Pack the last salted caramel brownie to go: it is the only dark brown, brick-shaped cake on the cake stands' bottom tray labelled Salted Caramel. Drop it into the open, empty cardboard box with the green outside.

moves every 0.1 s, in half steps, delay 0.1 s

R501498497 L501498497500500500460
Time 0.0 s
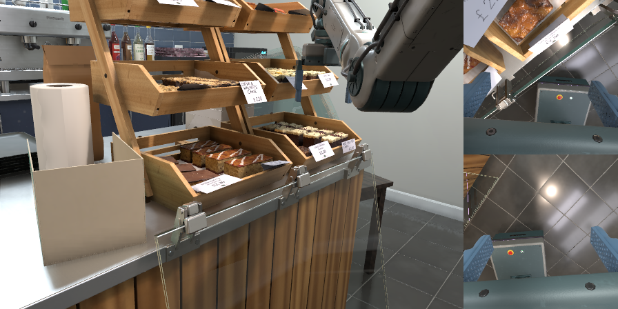C516 R676527475500600500600500503110e678506391 L555528472500600500600500503110e558506387

L502502499503494501460
L504510500508482503460
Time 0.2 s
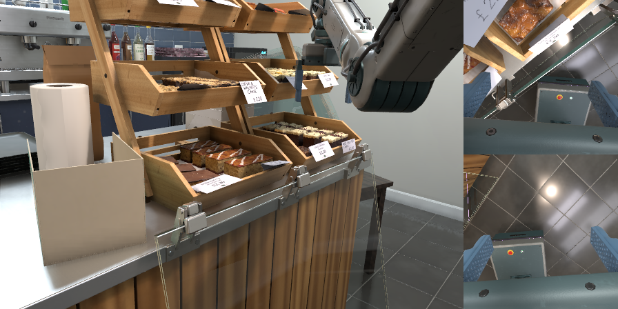C516 R676527475500600500600500503110e678506391 L555528472500600500600500503110e558506387

R499496498 L506518504515472504500
L506524504518464505460
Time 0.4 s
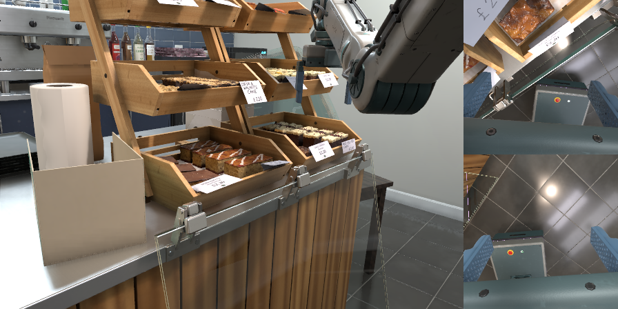C516 R676527475500600500600500503110e678506391 L556529472499600503599501511087e559508386

L505526506521460505460
L505528506521458505471
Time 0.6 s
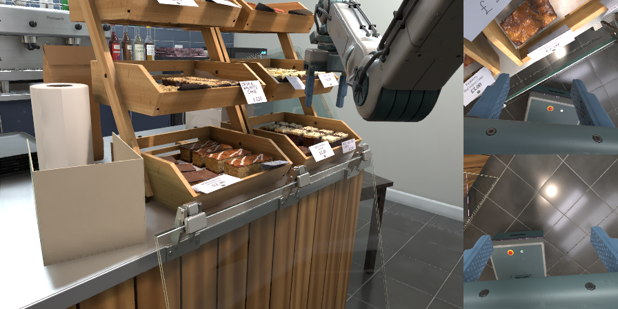C516 R676527475500600500600500503110e678506391 L556531473497600507598501519059e559509385

L504528509519458506500
L503528510520458508500
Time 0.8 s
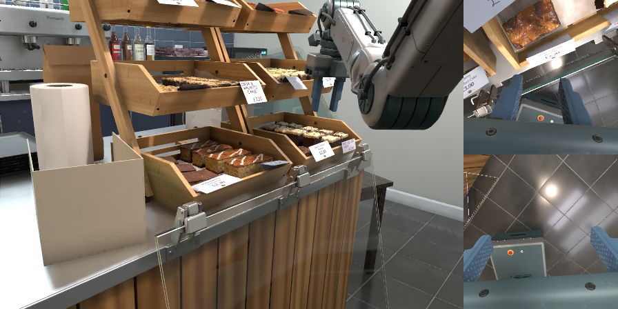C516 R676527475500600500600500503110e678506391 L557534473494599513595502531040e561512382

L499526512520458508500
L496526511518458509500
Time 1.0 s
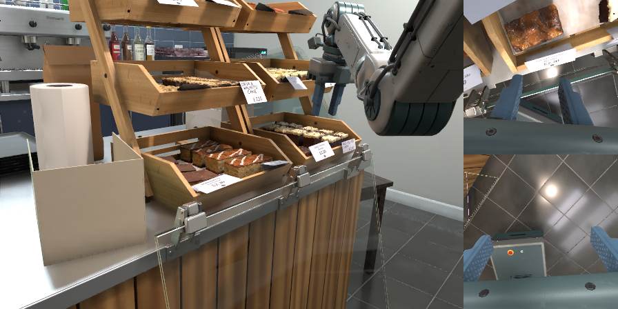C516 R676527475500600500600500503110e678506391 L557536474490598517590502543040e563514380

L496524511518458509500
L496522511518458509500
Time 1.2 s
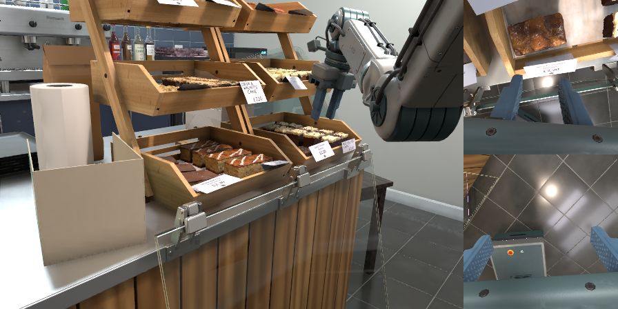C516 R676527475500600500600500503110e678506391 L557539476484596521583502556040e566516378

L495522512516460510500
L494520510514464511500
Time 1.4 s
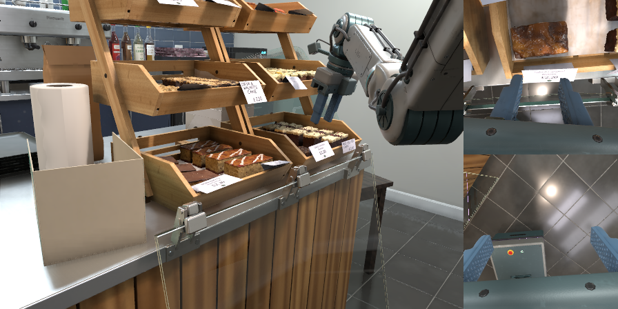C516 R676527475500600500600500503110e678506391 L556541477480595523577501564040e567516378

L495514507511474508500
hold
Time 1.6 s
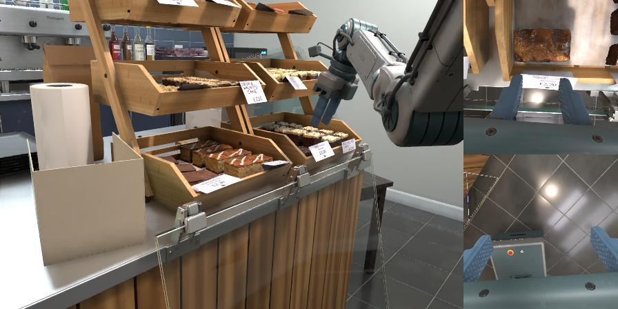C516 R676527475500600500600500503110e678506391 L556543478474593524569501572040e569517377

hold
hold
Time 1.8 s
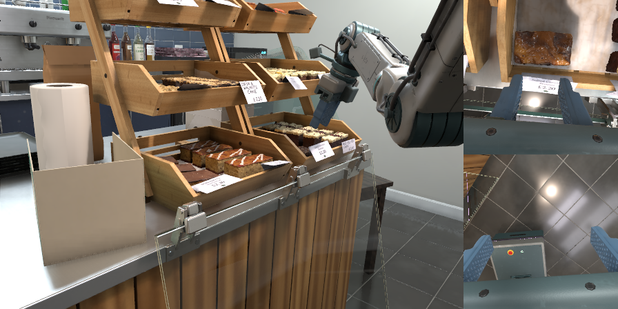C516 R676527475500600500600500503110e678506391 L555543478472593525567500574040e569517377

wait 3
L500496496
L500494496
hold
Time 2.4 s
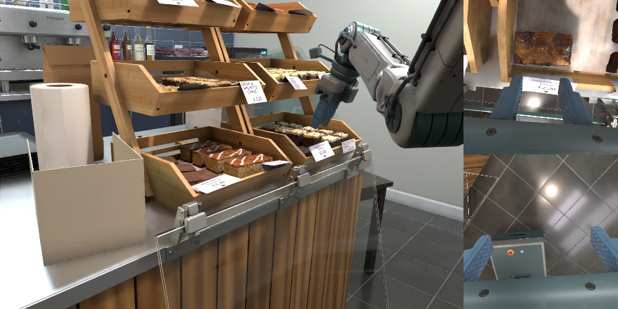C516 R676527475500600500600500503110e678506391 L555543478472593525567500574040e569517377

hold
hold
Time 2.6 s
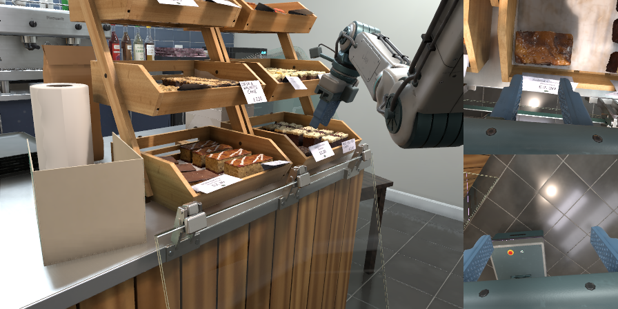C516 R676527475500600500600500503110e678506391 L555543478472593525567500574040e569517377

L483522515
L469548531
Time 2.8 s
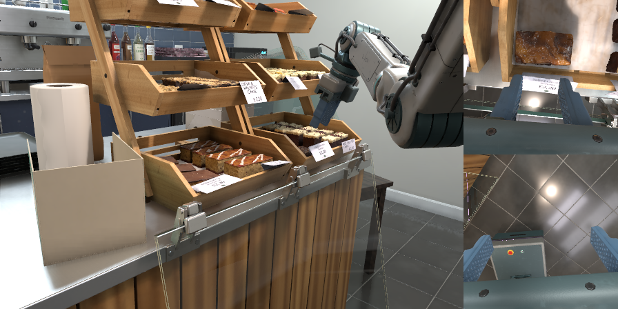C516 R676527475500600500600500503110e678506391 L555544478472593525567500574040e569517377

L458566541
L458568541
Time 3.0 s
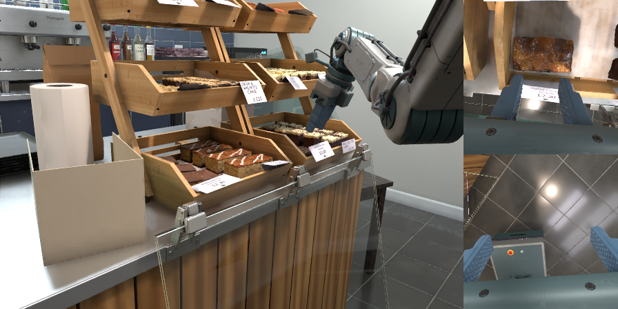C516 R676527475500600500600500503110e678506391 L553548481472593525567500574040e568516378

L461560535
L468550529
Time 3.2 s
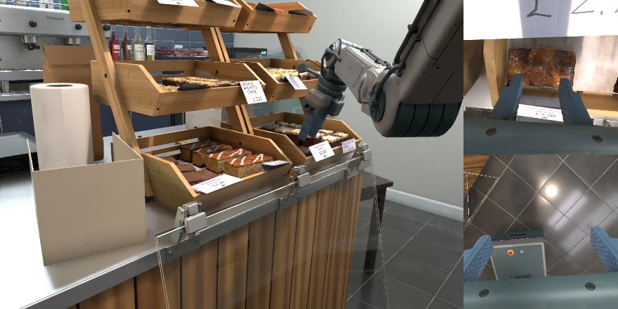C516 R676527475500600500600500503110e678506391 L549554485472593525567501574040e565514380

L478536518
L487526511
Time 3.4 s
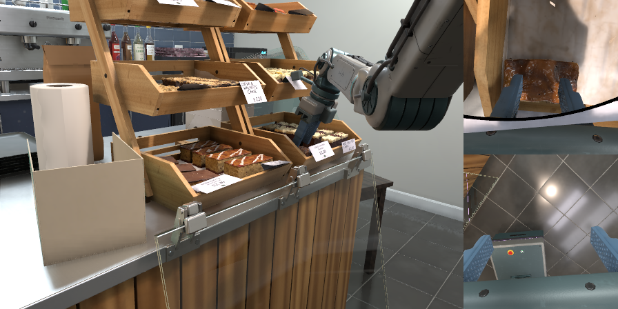C516 R676527475500600500600500503110e678506391 L546558487472593525567500574040e562512382

L503514510
L514504515
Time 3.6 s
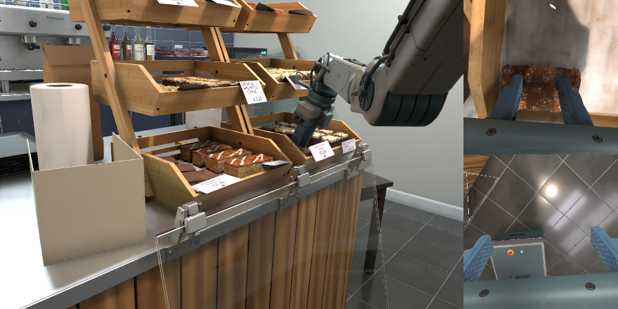C516 R676527475500600500600500503110e678506391 L545561488472593525567500574040e561511383

L525498523
L529498526
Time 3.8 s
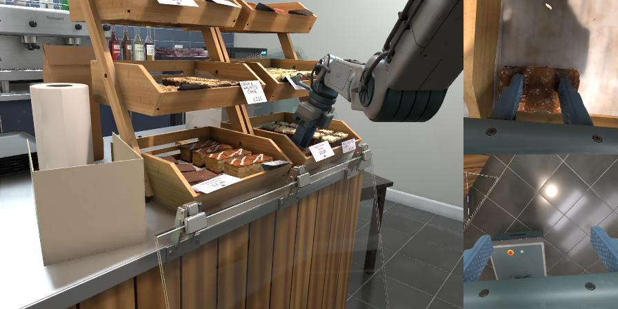C516 R676527475500600500600500503110e678506391 L546561490472593525567500574040e562509385

L529498526
L525498523
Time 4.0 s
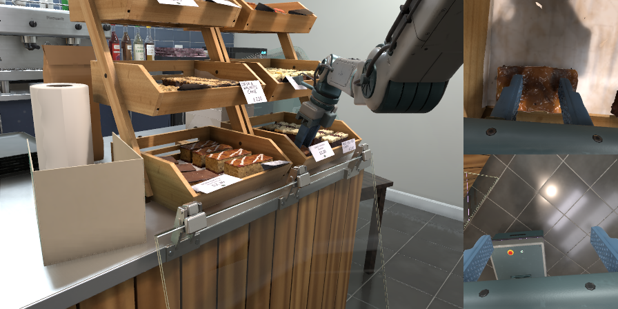C516 R676527475500600500600500503110e678506391 L549561492472593525567500574040e563507387

L518490513
L512482501500500500540
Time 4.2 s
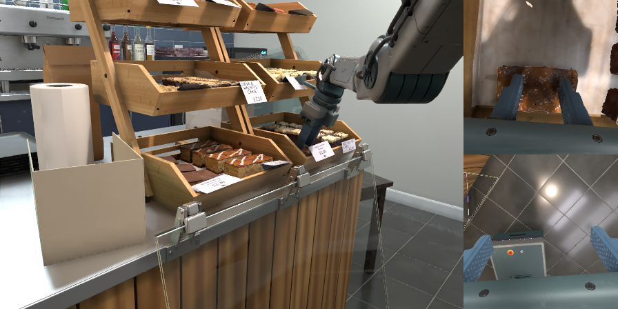C516 R676527475500600500600500503110e678506391 L551561495472593525567500574040e564503389

L505476491500500500540
L500478487502500499540
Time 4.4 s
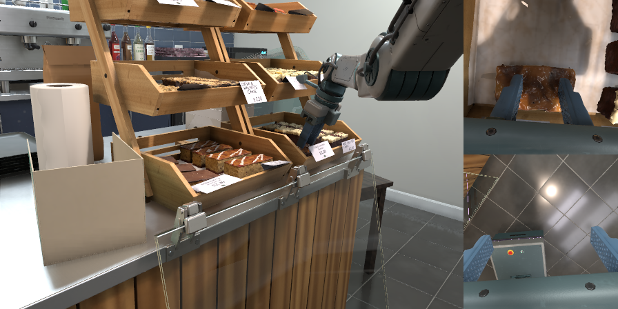C516 R676527475500600500600500503110e678506391 L552560495472593525567500574040e565502390

L499484489502500499540
L498490492500500500540
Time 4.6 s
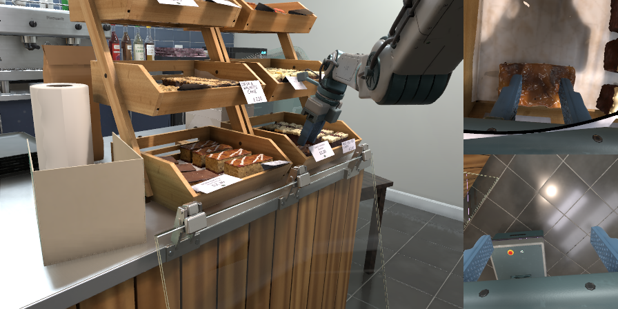C516 R676527475500600500600500503110e678506391 L552558494472593525567500574052e565504389

L498496496500500500540
L499498498500500500526
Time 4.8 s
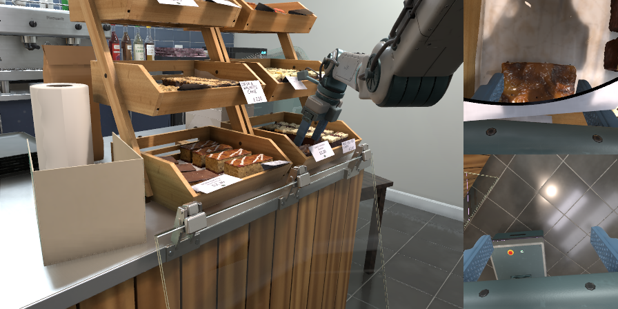C516 R676527475500600500600500503110e678506391 L552558494472593525567500574092e565504389

hold
hold
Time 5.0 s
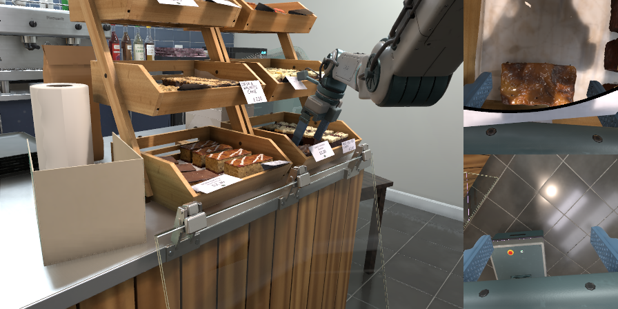C516 R676527475500600500600500503110e678506391 L552558494472593525567500574107e565504389

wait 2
L493514499500500500497
L487532500500500500496
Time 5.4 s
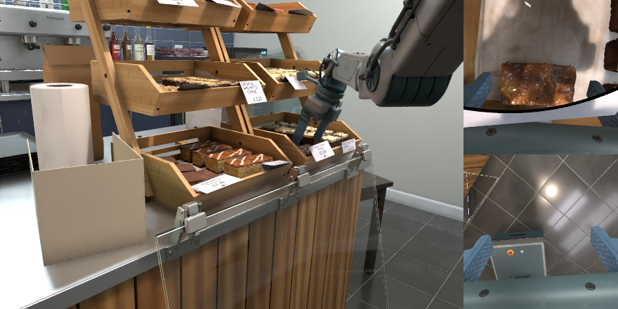C516 R676527475500600500600500503110e678506391 L552558494472593525567500574107e565504389

L484542504
L485538505500500500497
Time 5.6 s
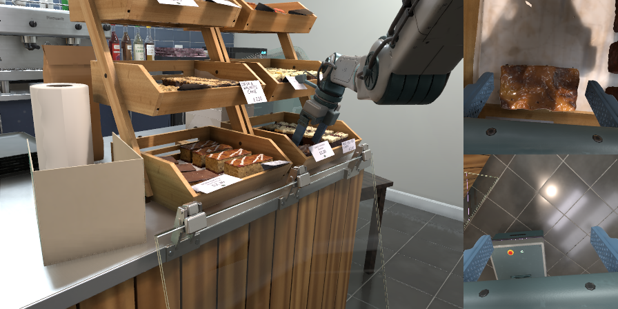C516 R676527475500600500600500503110e678506391 L550561494472593525567500574103e564504389

L489526505
L494516501500500500497
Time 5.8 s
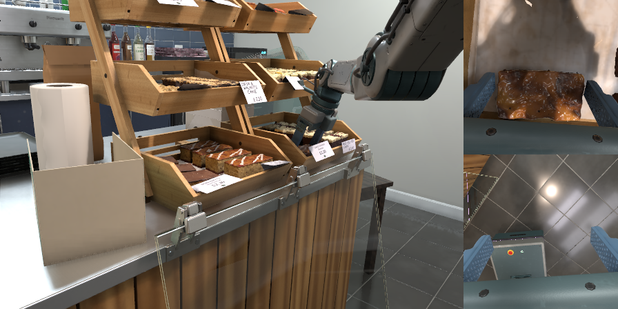C516 R676527475500600500600500503110e678506391 L549565495472593525567500574101e563502390

L497508499
L498502496500500500497
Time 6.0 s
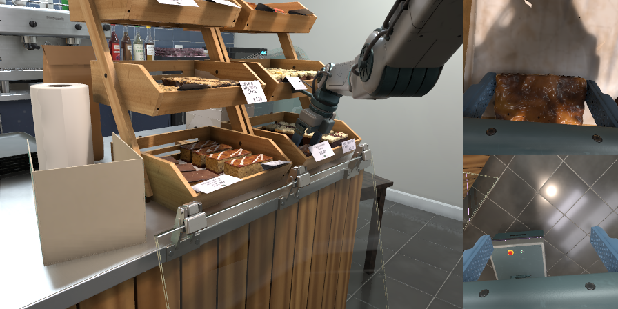C516 R676527475500600500600500503110e678506391 L549567495472593525567500574098e563501391

hold
L500496496500500500497
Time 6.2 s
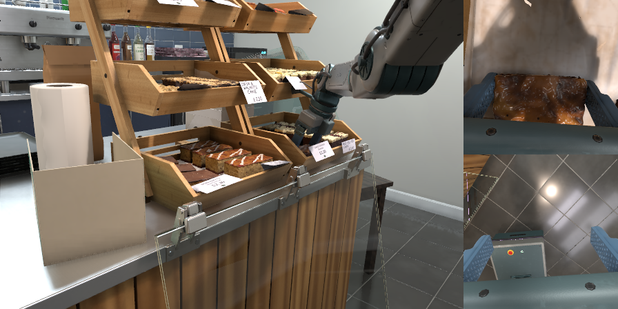C516 R676527475500600500600500503110e678506391 L549567496472593525567500574095e563500392

hold
hold
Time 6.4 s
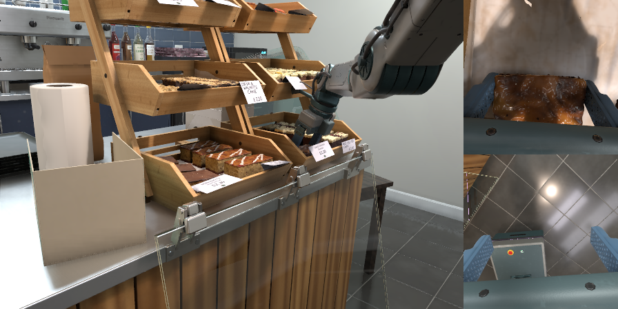C516 R676527475500600500600500503110e678506391 L549567496472593525567500574092e563500392

L500496496500500500497
hold
hold
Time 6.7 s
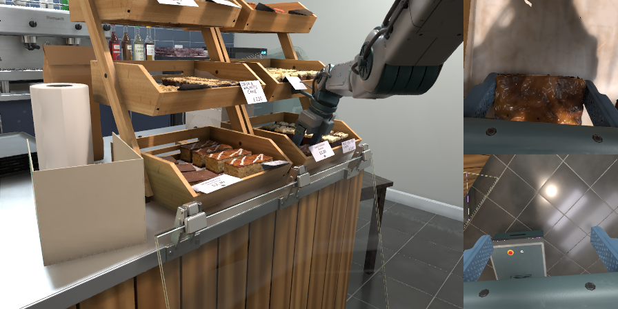C516 R676527475500600500600500503110e678506391 L549567496472593525567500574091e563500392

L500496496502500499497
hold
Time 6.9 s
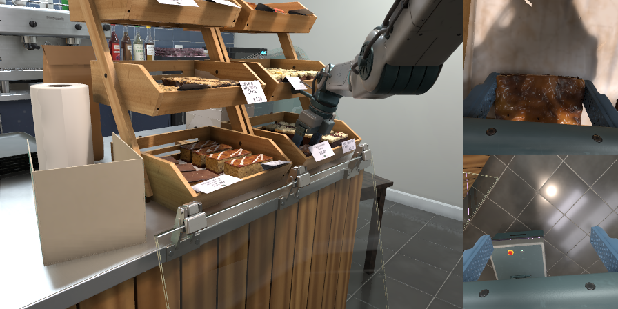C516 R676527475500600500600500503110e678506391 L549567495472593525567500574089e563500392

hold
L500496496501500502497
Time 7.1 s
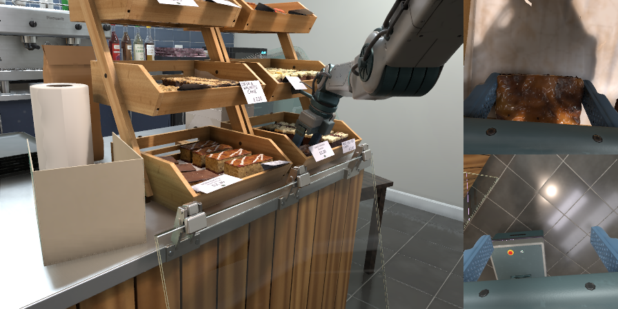C516 R676527475500600500600500503110e678506391 L549567495473593525567500574088e563501391

hold
L500496496
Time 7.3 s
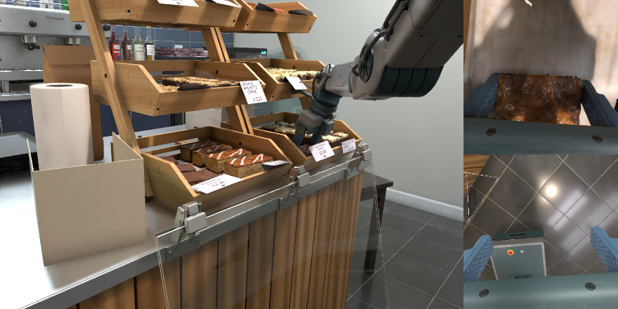C516 R676527475500600500600500503110e678506391 L549567495472593525567500574086e563501391

L500496496500500500497
hold
hold
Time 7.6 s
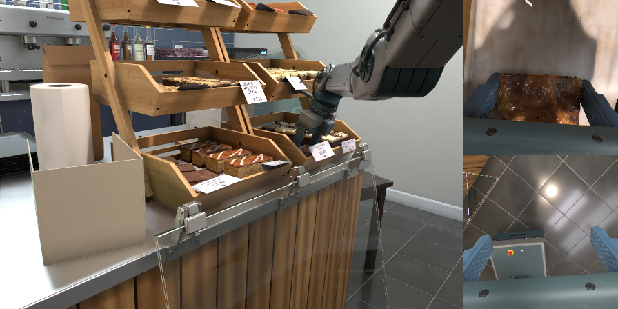C516 R676527475500600500600500503110e678506391 L549567495472593525567500574084e563501391

hold
L500496496500500500497
L500496496500500500496
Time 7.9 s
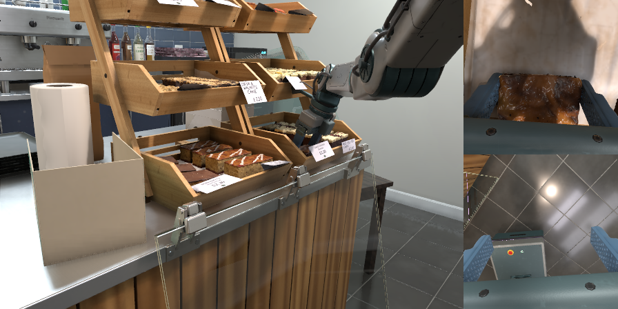C516 R676527475500600500600500503110e678506391 L549567495472593525567500574083e563501391

L500496496500500500508
L500496496500500500508
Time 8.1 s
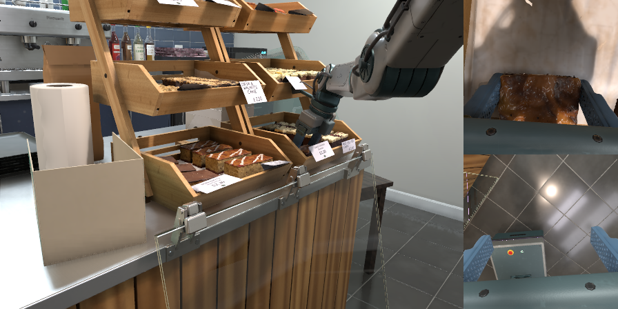C516 R676527475500600500600500503110e678506391 L549567495472593525567500574081e563501391

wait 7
L497492499500500500508
L498484501
L498466501508500507500
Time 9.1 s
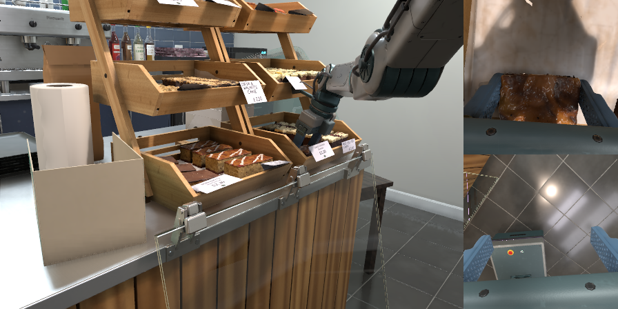C516 R676527475500600500600500503110e678506391 L549567495472593525567500574081e563501391

L501444497513500513500
L503426487520500522500
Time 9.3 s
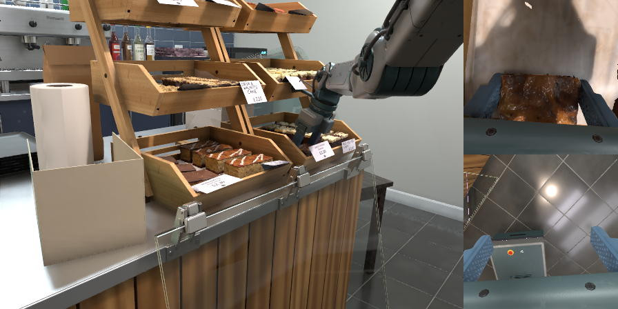C516 R676527475500600500600500503110e678506391 L549564496470592527567500574081e564503389

L504412480522500522500
L505410473519500520500
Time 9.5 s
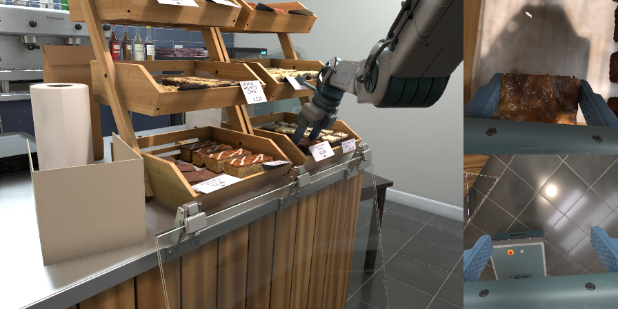C516 R676527475500600500600500503110e678506391 L549560496467589530567500574080e565506388

L505418471
L505442479505500506500
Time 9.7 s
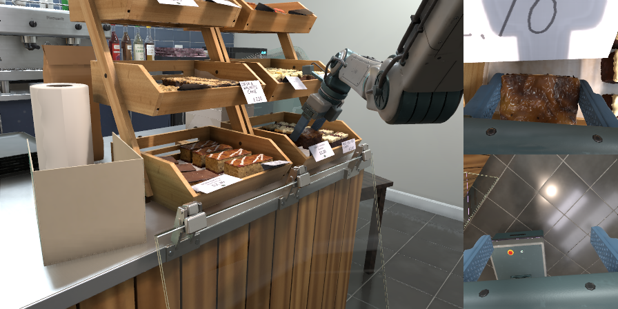C516 R676527475500600500600500503110e678506391 L549552494461585536567500574080e568511383

hold
R499498498
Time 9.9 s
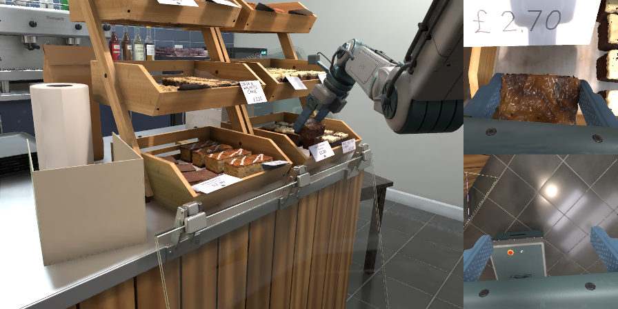C516 R676527475500600500600500503110e678506391 L550547492459583538567500574080e569513381

hold
hold
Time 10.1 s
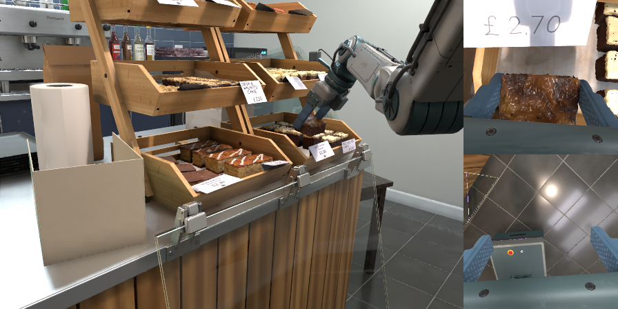C516 R676527475500600500600500503110e678506391 L550546491459583538567500574080e570513381

hold
hold
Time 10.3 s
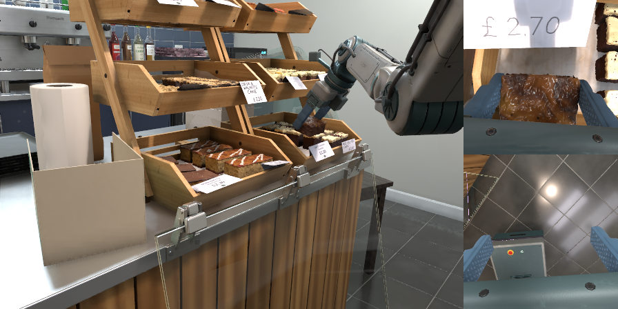C516 R676527475500600500600500503110e678506391 L550546492459583538567500574080e570513381

hold
hold
hold
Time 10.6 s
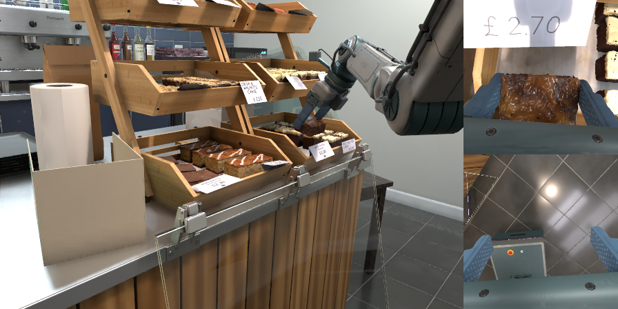C516 R676527475500600500600500503110e678506391 L550546491459583538567500574080e570513381

L496484482501498497500
L491470464500494496500
L482456437500490491500
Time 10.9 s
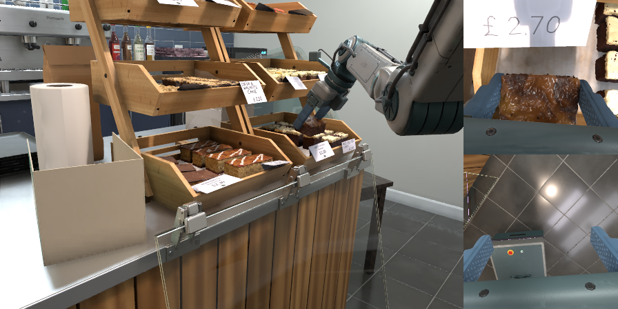C516 R676527475500600500600500503110e678506391 L550545491459583538567500574080e570513380

L473448418501488488500
L461448399503486483500
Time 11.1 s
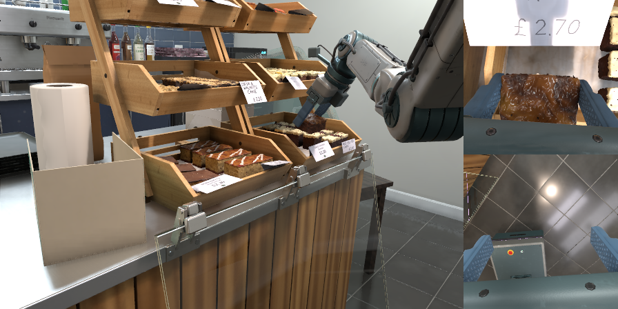C516 R676527475500600500600500503110e678506391 L549542487460584537565498576080e569516378

L451454388504484480500
L442462384504484480500
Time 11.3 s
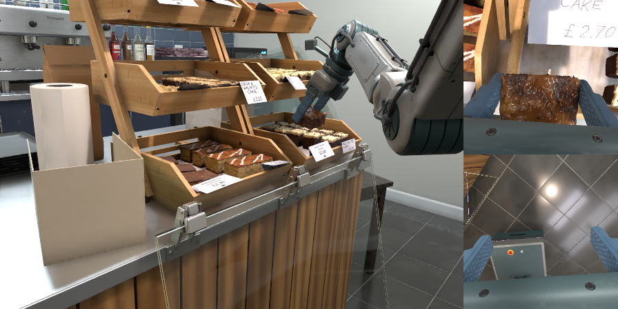C516 R676527475500600500600500503110e678506391 L546538479462585536562495578080e567520373

L435468383505484482500
L429474383503484483500
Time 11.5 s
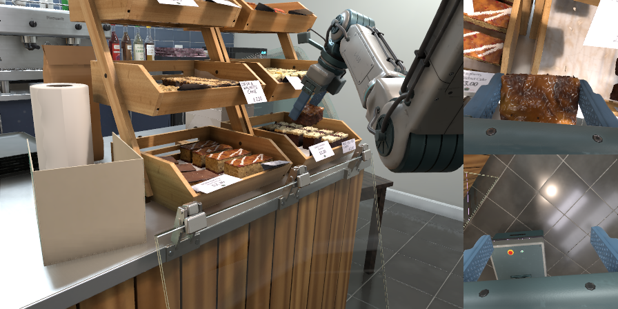C516 R676527475500600500600500503110e678506391 L542535470466587536558490581080e563525368

L425480385503486483500
L419484386502484486500
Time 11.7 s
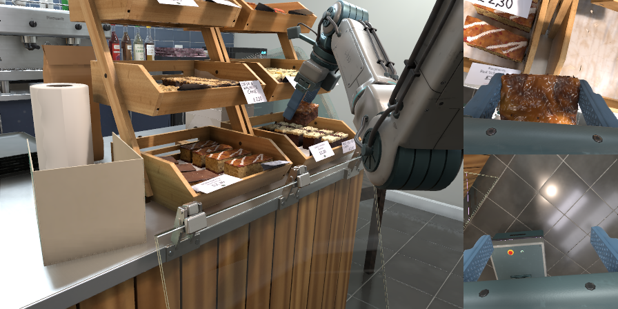C516 R676527475500600500600500503110e678506391 L536532460469588536554486583080e556528362

L417488387502484486500
L413488387501484488500
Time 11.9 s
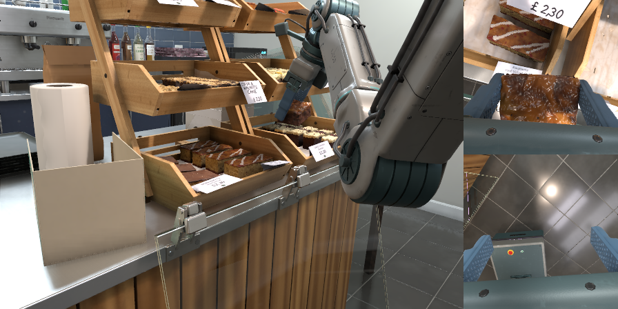C516 R676527475500600500600500503110e678506391 L530531451471589535550483585080e546531355

L413490387499484489500
L413488387498482492500
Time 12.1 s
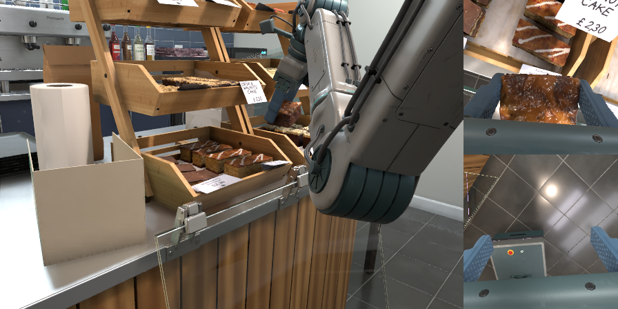C516 R676527475500600500600500503110e678506391 L523530442473590535545480587080e535532348

L413488387496482493500
L413484387493480495500
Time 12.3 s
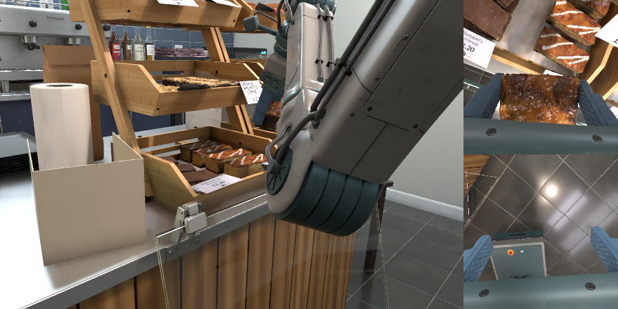C516 R675527475500600500600500503110e678506391 L514530430474591533539479589080e515529335

L413482387488478495500
L415476386484474495500
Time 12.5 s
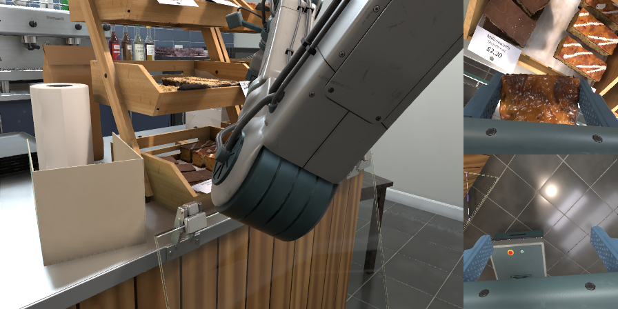C516 R675527475500600500600500503110e678506391 L509529423473591531536480591080e507526331

L414474384480472496500
L413470387475468499500
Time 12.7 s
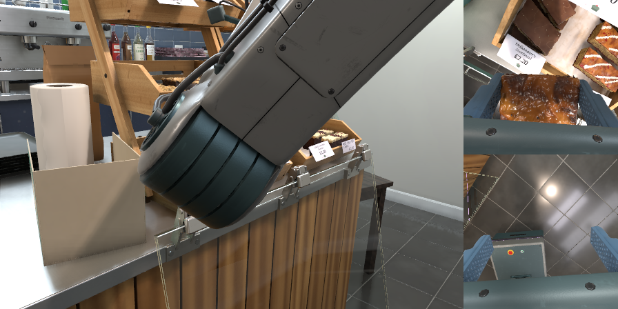C516 R675527475500600500600500503110e678506391 L501528414473593526529483594080e493517323

L413468391473466500500
L413466405472464498500
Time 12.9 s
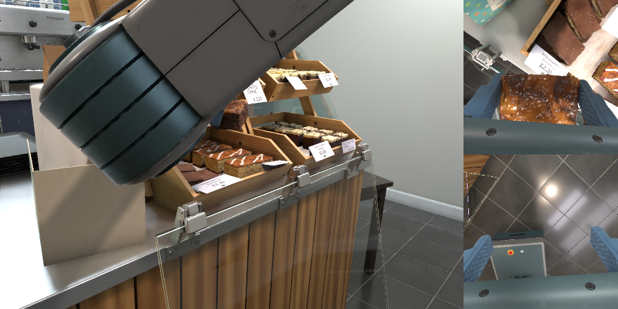C516 R675527475500600500600500503110e678506391 L494526404472594517521488597080e480504315

L411468419472462498500
L406472442476458496500
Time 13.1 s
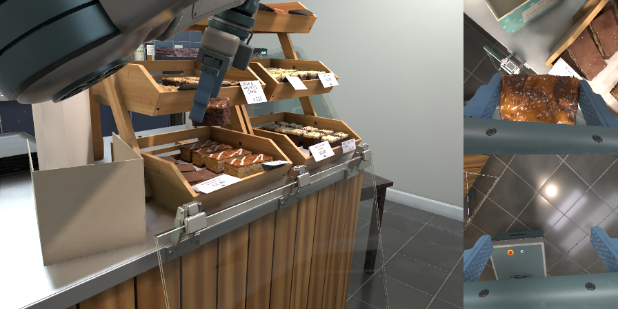C516 R675527475500600500600500503110e678506391 L487523396471595507511496599080e469489310

L401480462481456494500
L393492486489456487500
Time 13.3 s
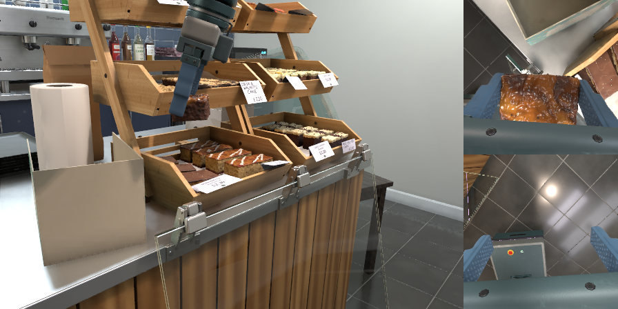C516 R675527475500600500600500503110e678506391 L479521390472596496499504600080e463473308

L388504504498458483500
L385516517506458481500
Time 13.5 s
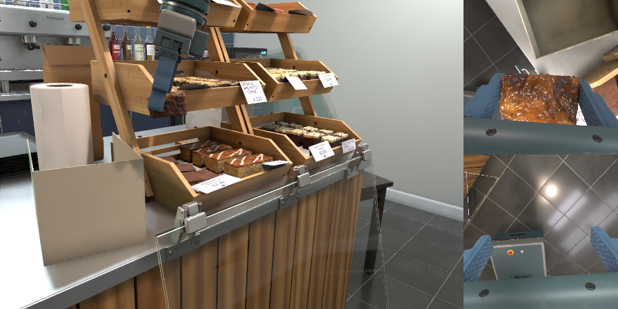C516 R675527475500600500600500503110e678506391 L471521389475596488487509599080e460462308

L387522525513460480500
L393526526519462479500
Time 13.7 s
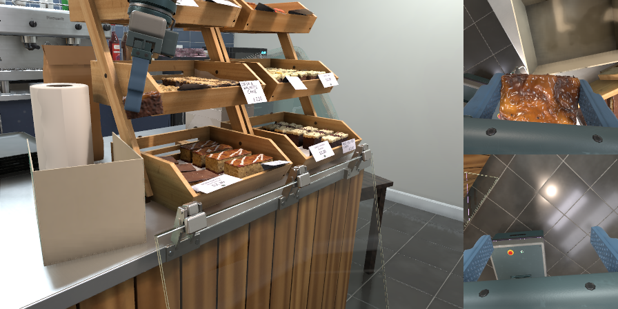C516 R675527475500600500600500503110e678506391 L458523391485598487472509596080e459457308

L399528526522466480500
L414524520521472483500
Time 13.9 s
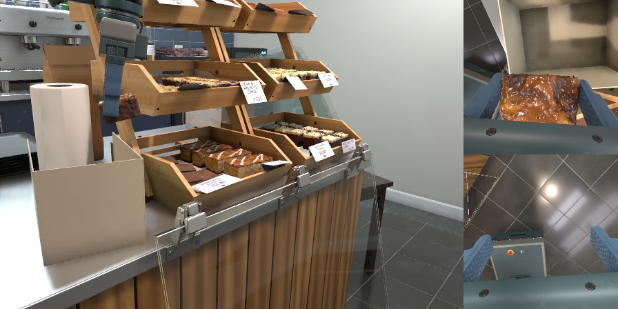C516 R675527475500600500600500503110e678506391 L451525393490599489464507593080e459458308

L434520515516478488500
L462510508510486493500
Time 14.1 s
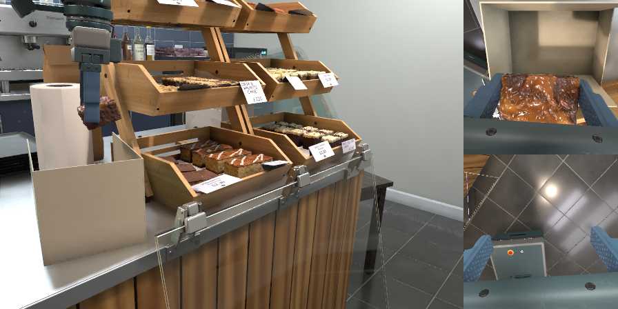C516 R675527475500600500600500503110e678506391 L443527395497600495456503590080e459460308

hold
hold
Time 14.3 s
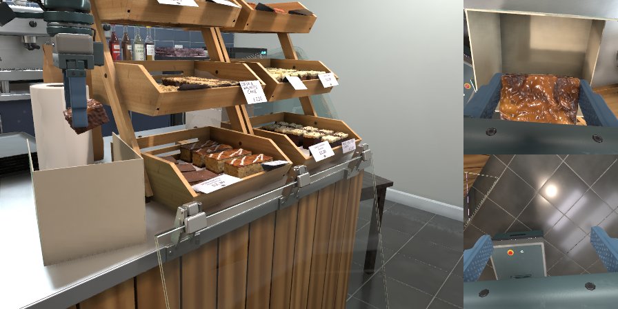C516 R675527475500600500600500503110e678506391 L438529396500600498451502587080e460463309

L503496496
hold
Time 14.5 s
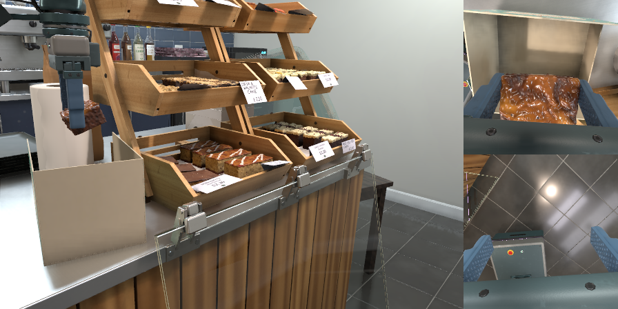C516 R675527475500600500600500503110e678506391 L438529396500600499451501587080e460464309

hold
hold
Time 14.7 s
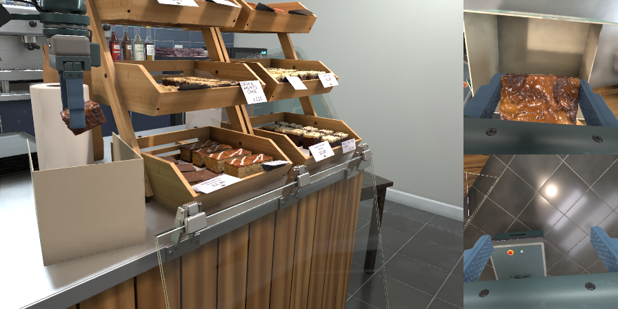C516 R675527475500600500600500503110e678506391 L438529396500600499451501587080e460464309

hold
hold
L506494495
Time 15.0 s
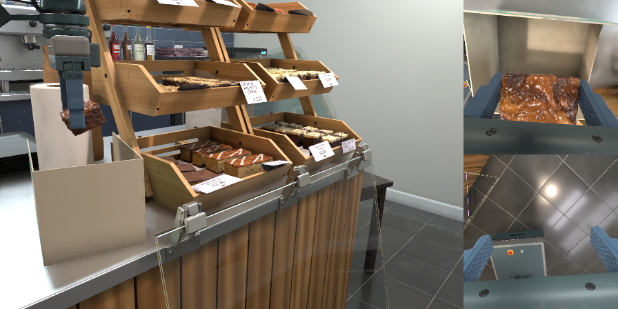C516 R675527475500600500600500503110e678506391 L438529396500600499451501587080e460464309

hold
hold
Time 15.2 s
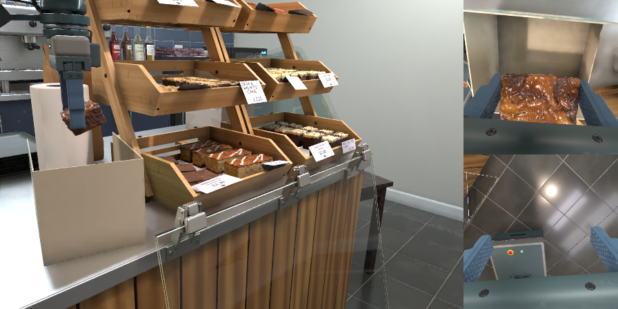C516 R675527475500600500600500503110e678506391 L438529396500600499451501587080e460464309

L502494495502500499500
hold
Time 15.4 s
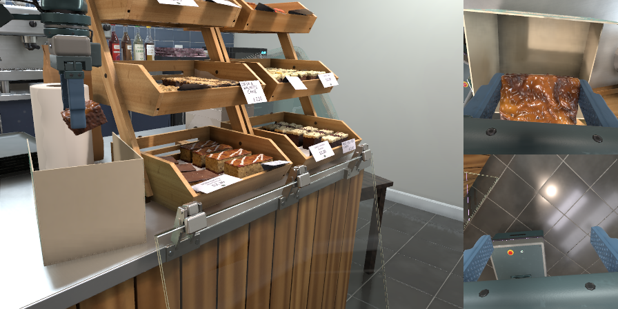C516 R675527475500600500600500503110e678506391 L438529396500600499451501587080e460464309

hold
hold
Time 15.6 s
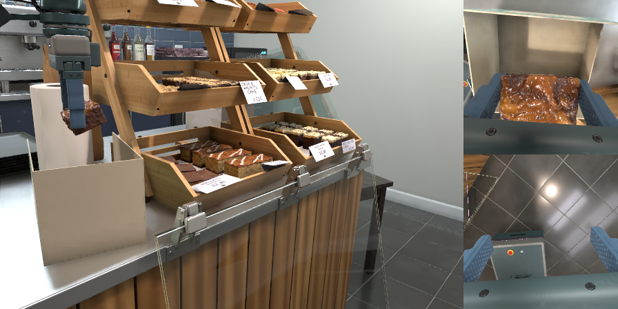C516 R675527475500600500600500503110e678506391 L438529396500600499451501587080e460463309

L503522496
L503552496
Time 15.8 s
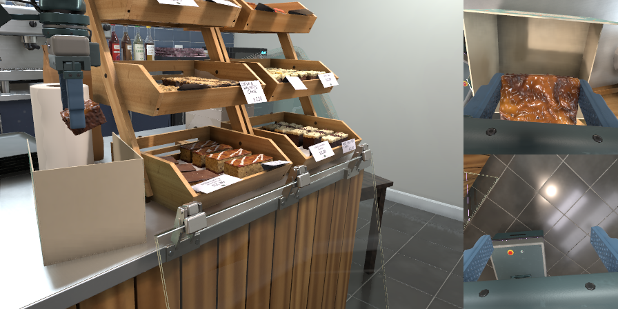C516 R675527475500600500600500503110e678506391 L438529396500600499451501587080e460463309

L504586498
L502606499
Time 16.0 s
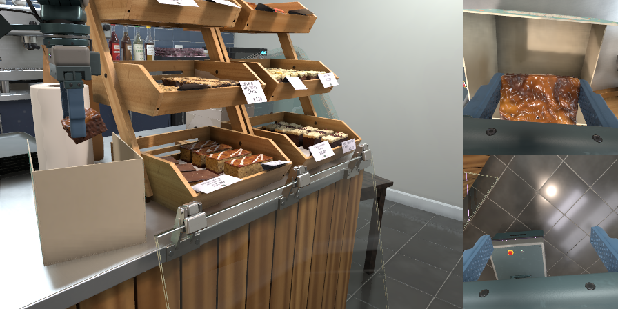C516 R676527475500600500600500503110e678506391 L438534396501600499451501587080e461467309

L502616499
L503620496501500502500
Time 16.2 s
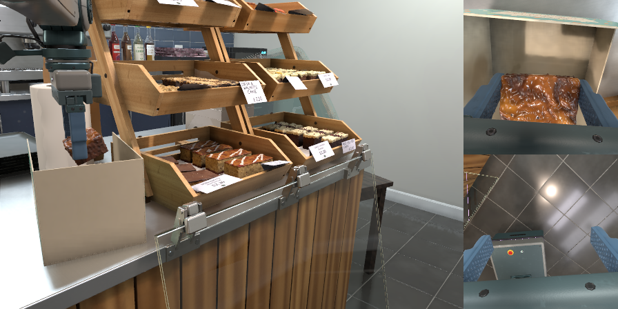C516 R675527475500600500600500503110e678506391 L438544396501600499451501587080e464476310

L504612496
L504600496
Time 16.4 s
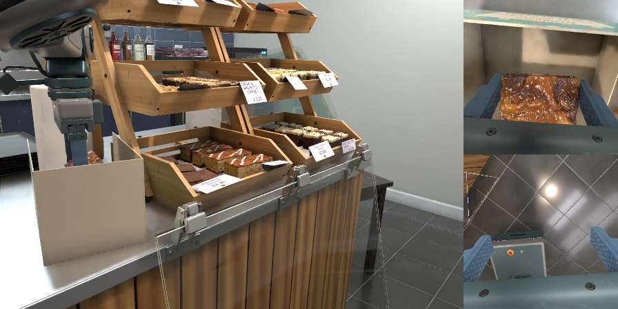C516 R675527475500600500600500503110e678506391 L438554396501600499451501587080e467485311

L505578497
L504556498
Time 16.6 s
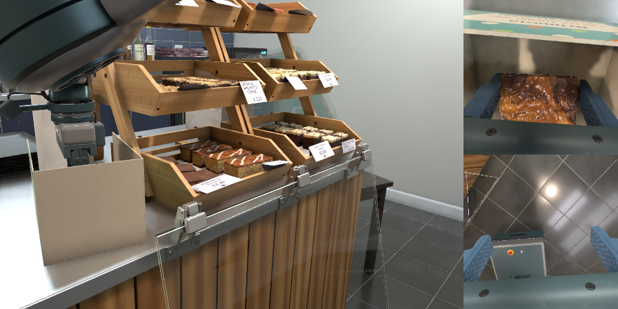C516 R675527475500600500600500503110e678506391 L438563396500600500451501587080e471491313

L504536498
L503522496
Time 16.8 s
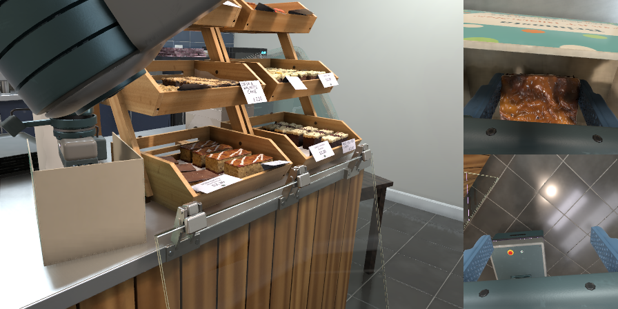C516 R675527475500600500600500503110e678506391 L438568396500600500451500587080e473495314

L503510496
hold
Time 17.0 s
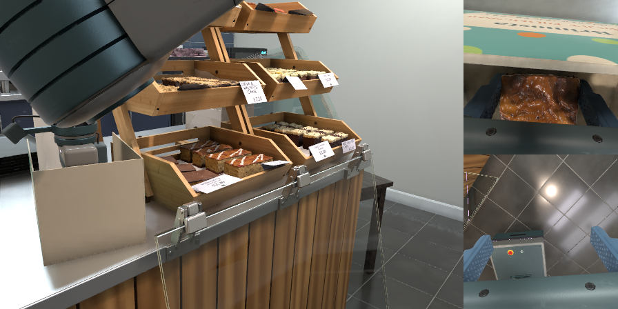C516 R675527475500600500600500503110e678506391 L438570396500600500451500587080e474497315

hold
hold
L502496499500500500524
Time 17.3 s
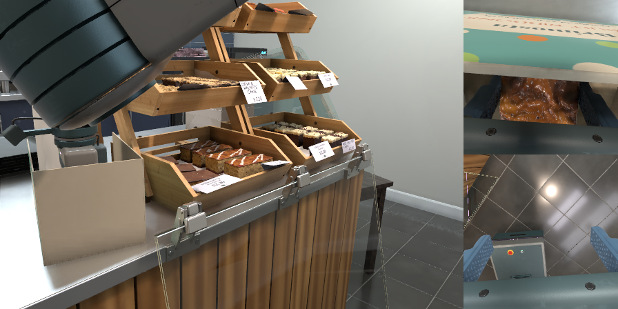C516 R675527475500600500600500503110e678506391 L438570396500600500451500587080e475498315

hold
hold
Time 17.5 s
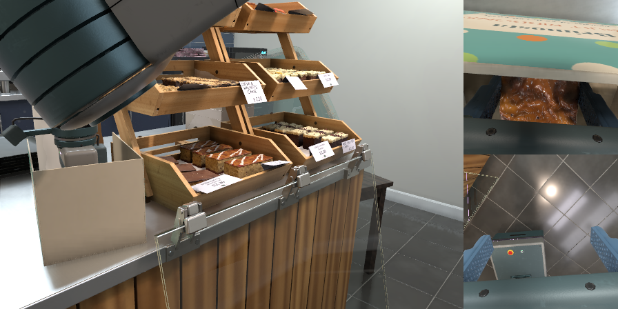C516 R675527475500600500600500503110e678506391 L438570396500600500451500587080e475498315

L503496496
hold
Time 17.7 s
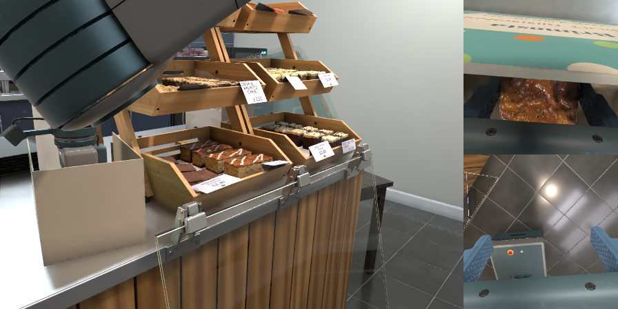C516 R675527475500600500600500503110e678506391 L438570396500600499451500587104e475498315

hold
L503486496
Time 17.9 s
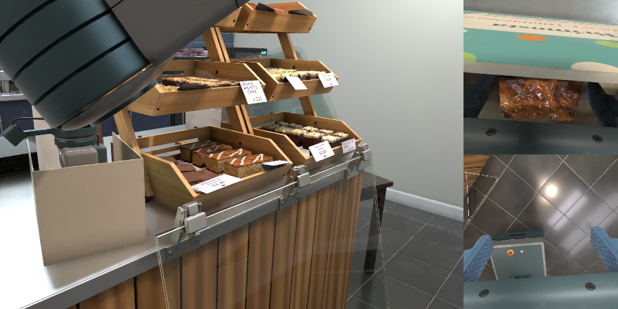C516 R675527475500600500600500503110e678506391 L438570396500600500451500587104e475498315

L503470496
L503442496
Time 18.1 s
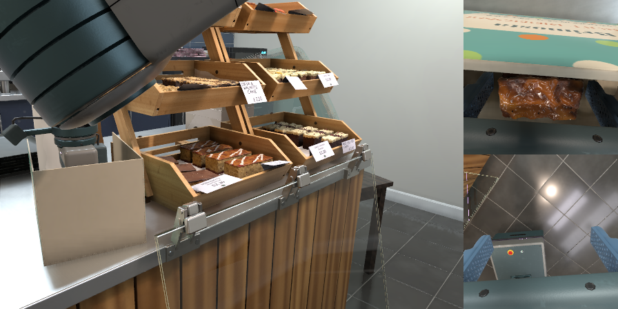C516 R675527475500600500600500503110e678506391 L438570396500600500451500587104e475498315

L503416496
L503394496
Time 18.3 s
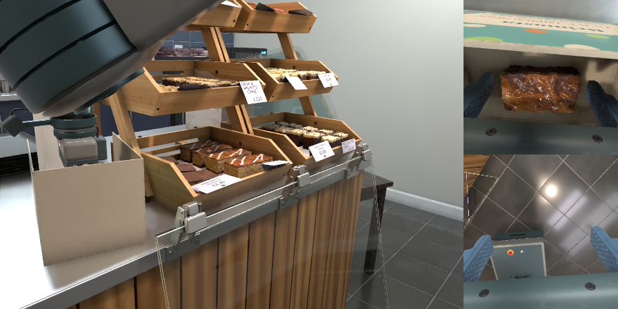C516 R675527475500600500600500503110e678506391 L438565396500600500451500587104e473495314

L503382496
L503376496
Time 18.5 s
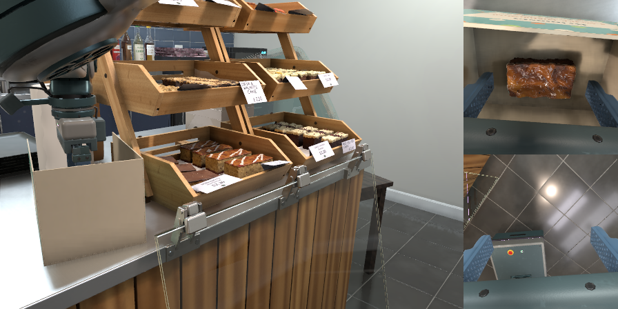C516 R675527475500600500600500503110e678506391 L438554396500600500451500587104e468486311

L503374496
L503380496
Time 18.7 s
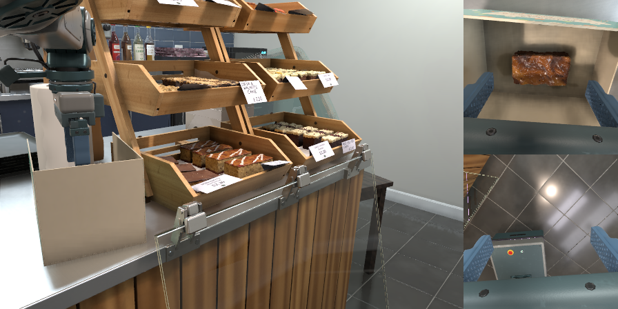C516 R675527475500600500600500503110e678506391 L438546396500600500451500587104e466482310

L503392496
L504418498
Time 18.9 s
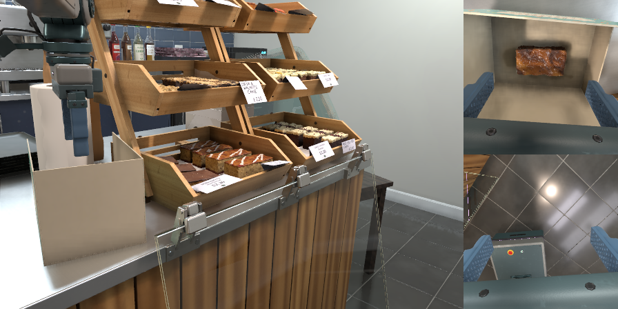C516 R675527475500600500600500503110e678506391 L438534396500600500451500587104e461468309

L503452496
L503478496
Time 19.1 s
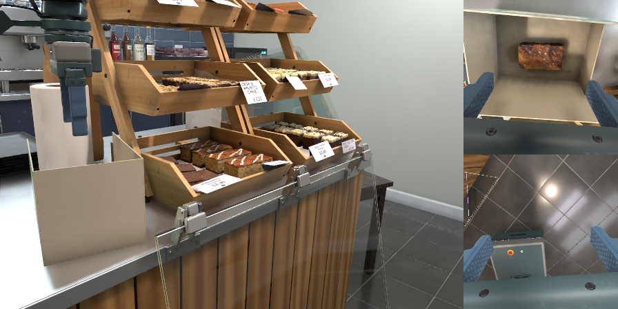C516 R675527475500600500600500503110e678506391 L438530396500600500451500587104e460465309

hold
hold
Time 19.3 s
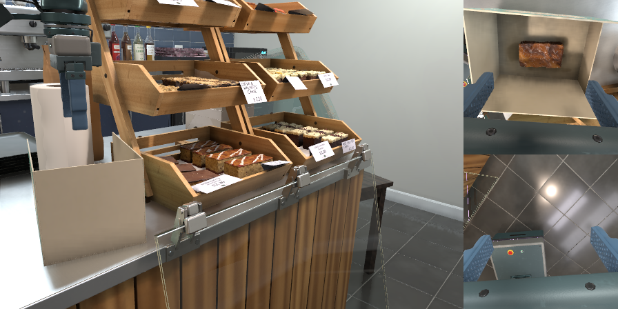C516 R676527475500600500600500503110e678506391 L438529396500600499451500587104e460462309

hold
hold
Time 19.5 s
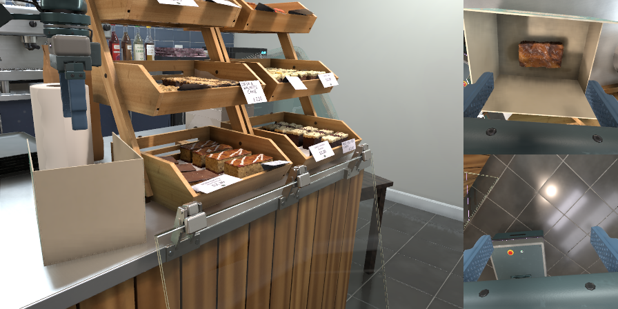C516 R675527475500600500600500503110e678506391 L438529396500600499451501587104e460462309

hold
hold
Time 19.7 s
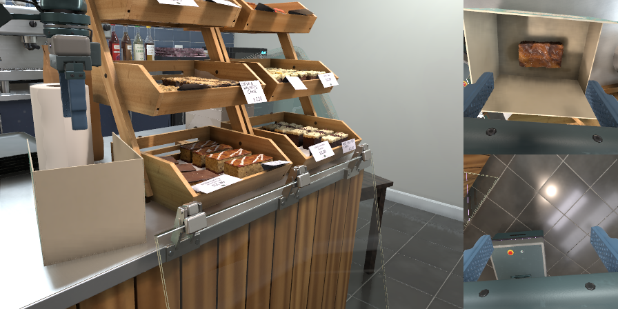C516 R675527475500600500600500503110e678506391 L438529396500600499451501587104e460462309

hold
hold
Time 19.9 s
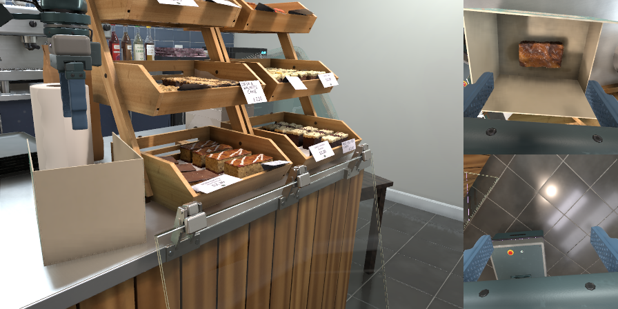C516 R675527475500600500600500503110e678506391 L438529396500600499451501587104e460462309

hold
hold
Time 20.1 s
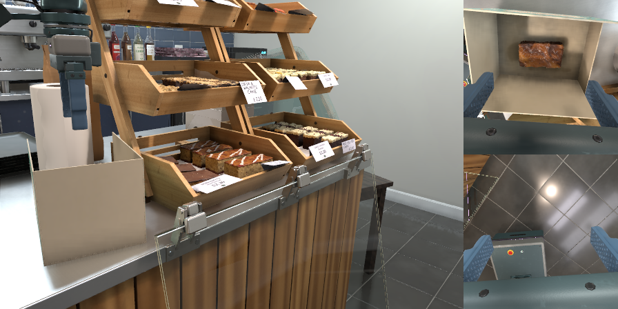C516 R675527475500600500600500503110e678506391 L438529396500600499451501587104e460462309

done
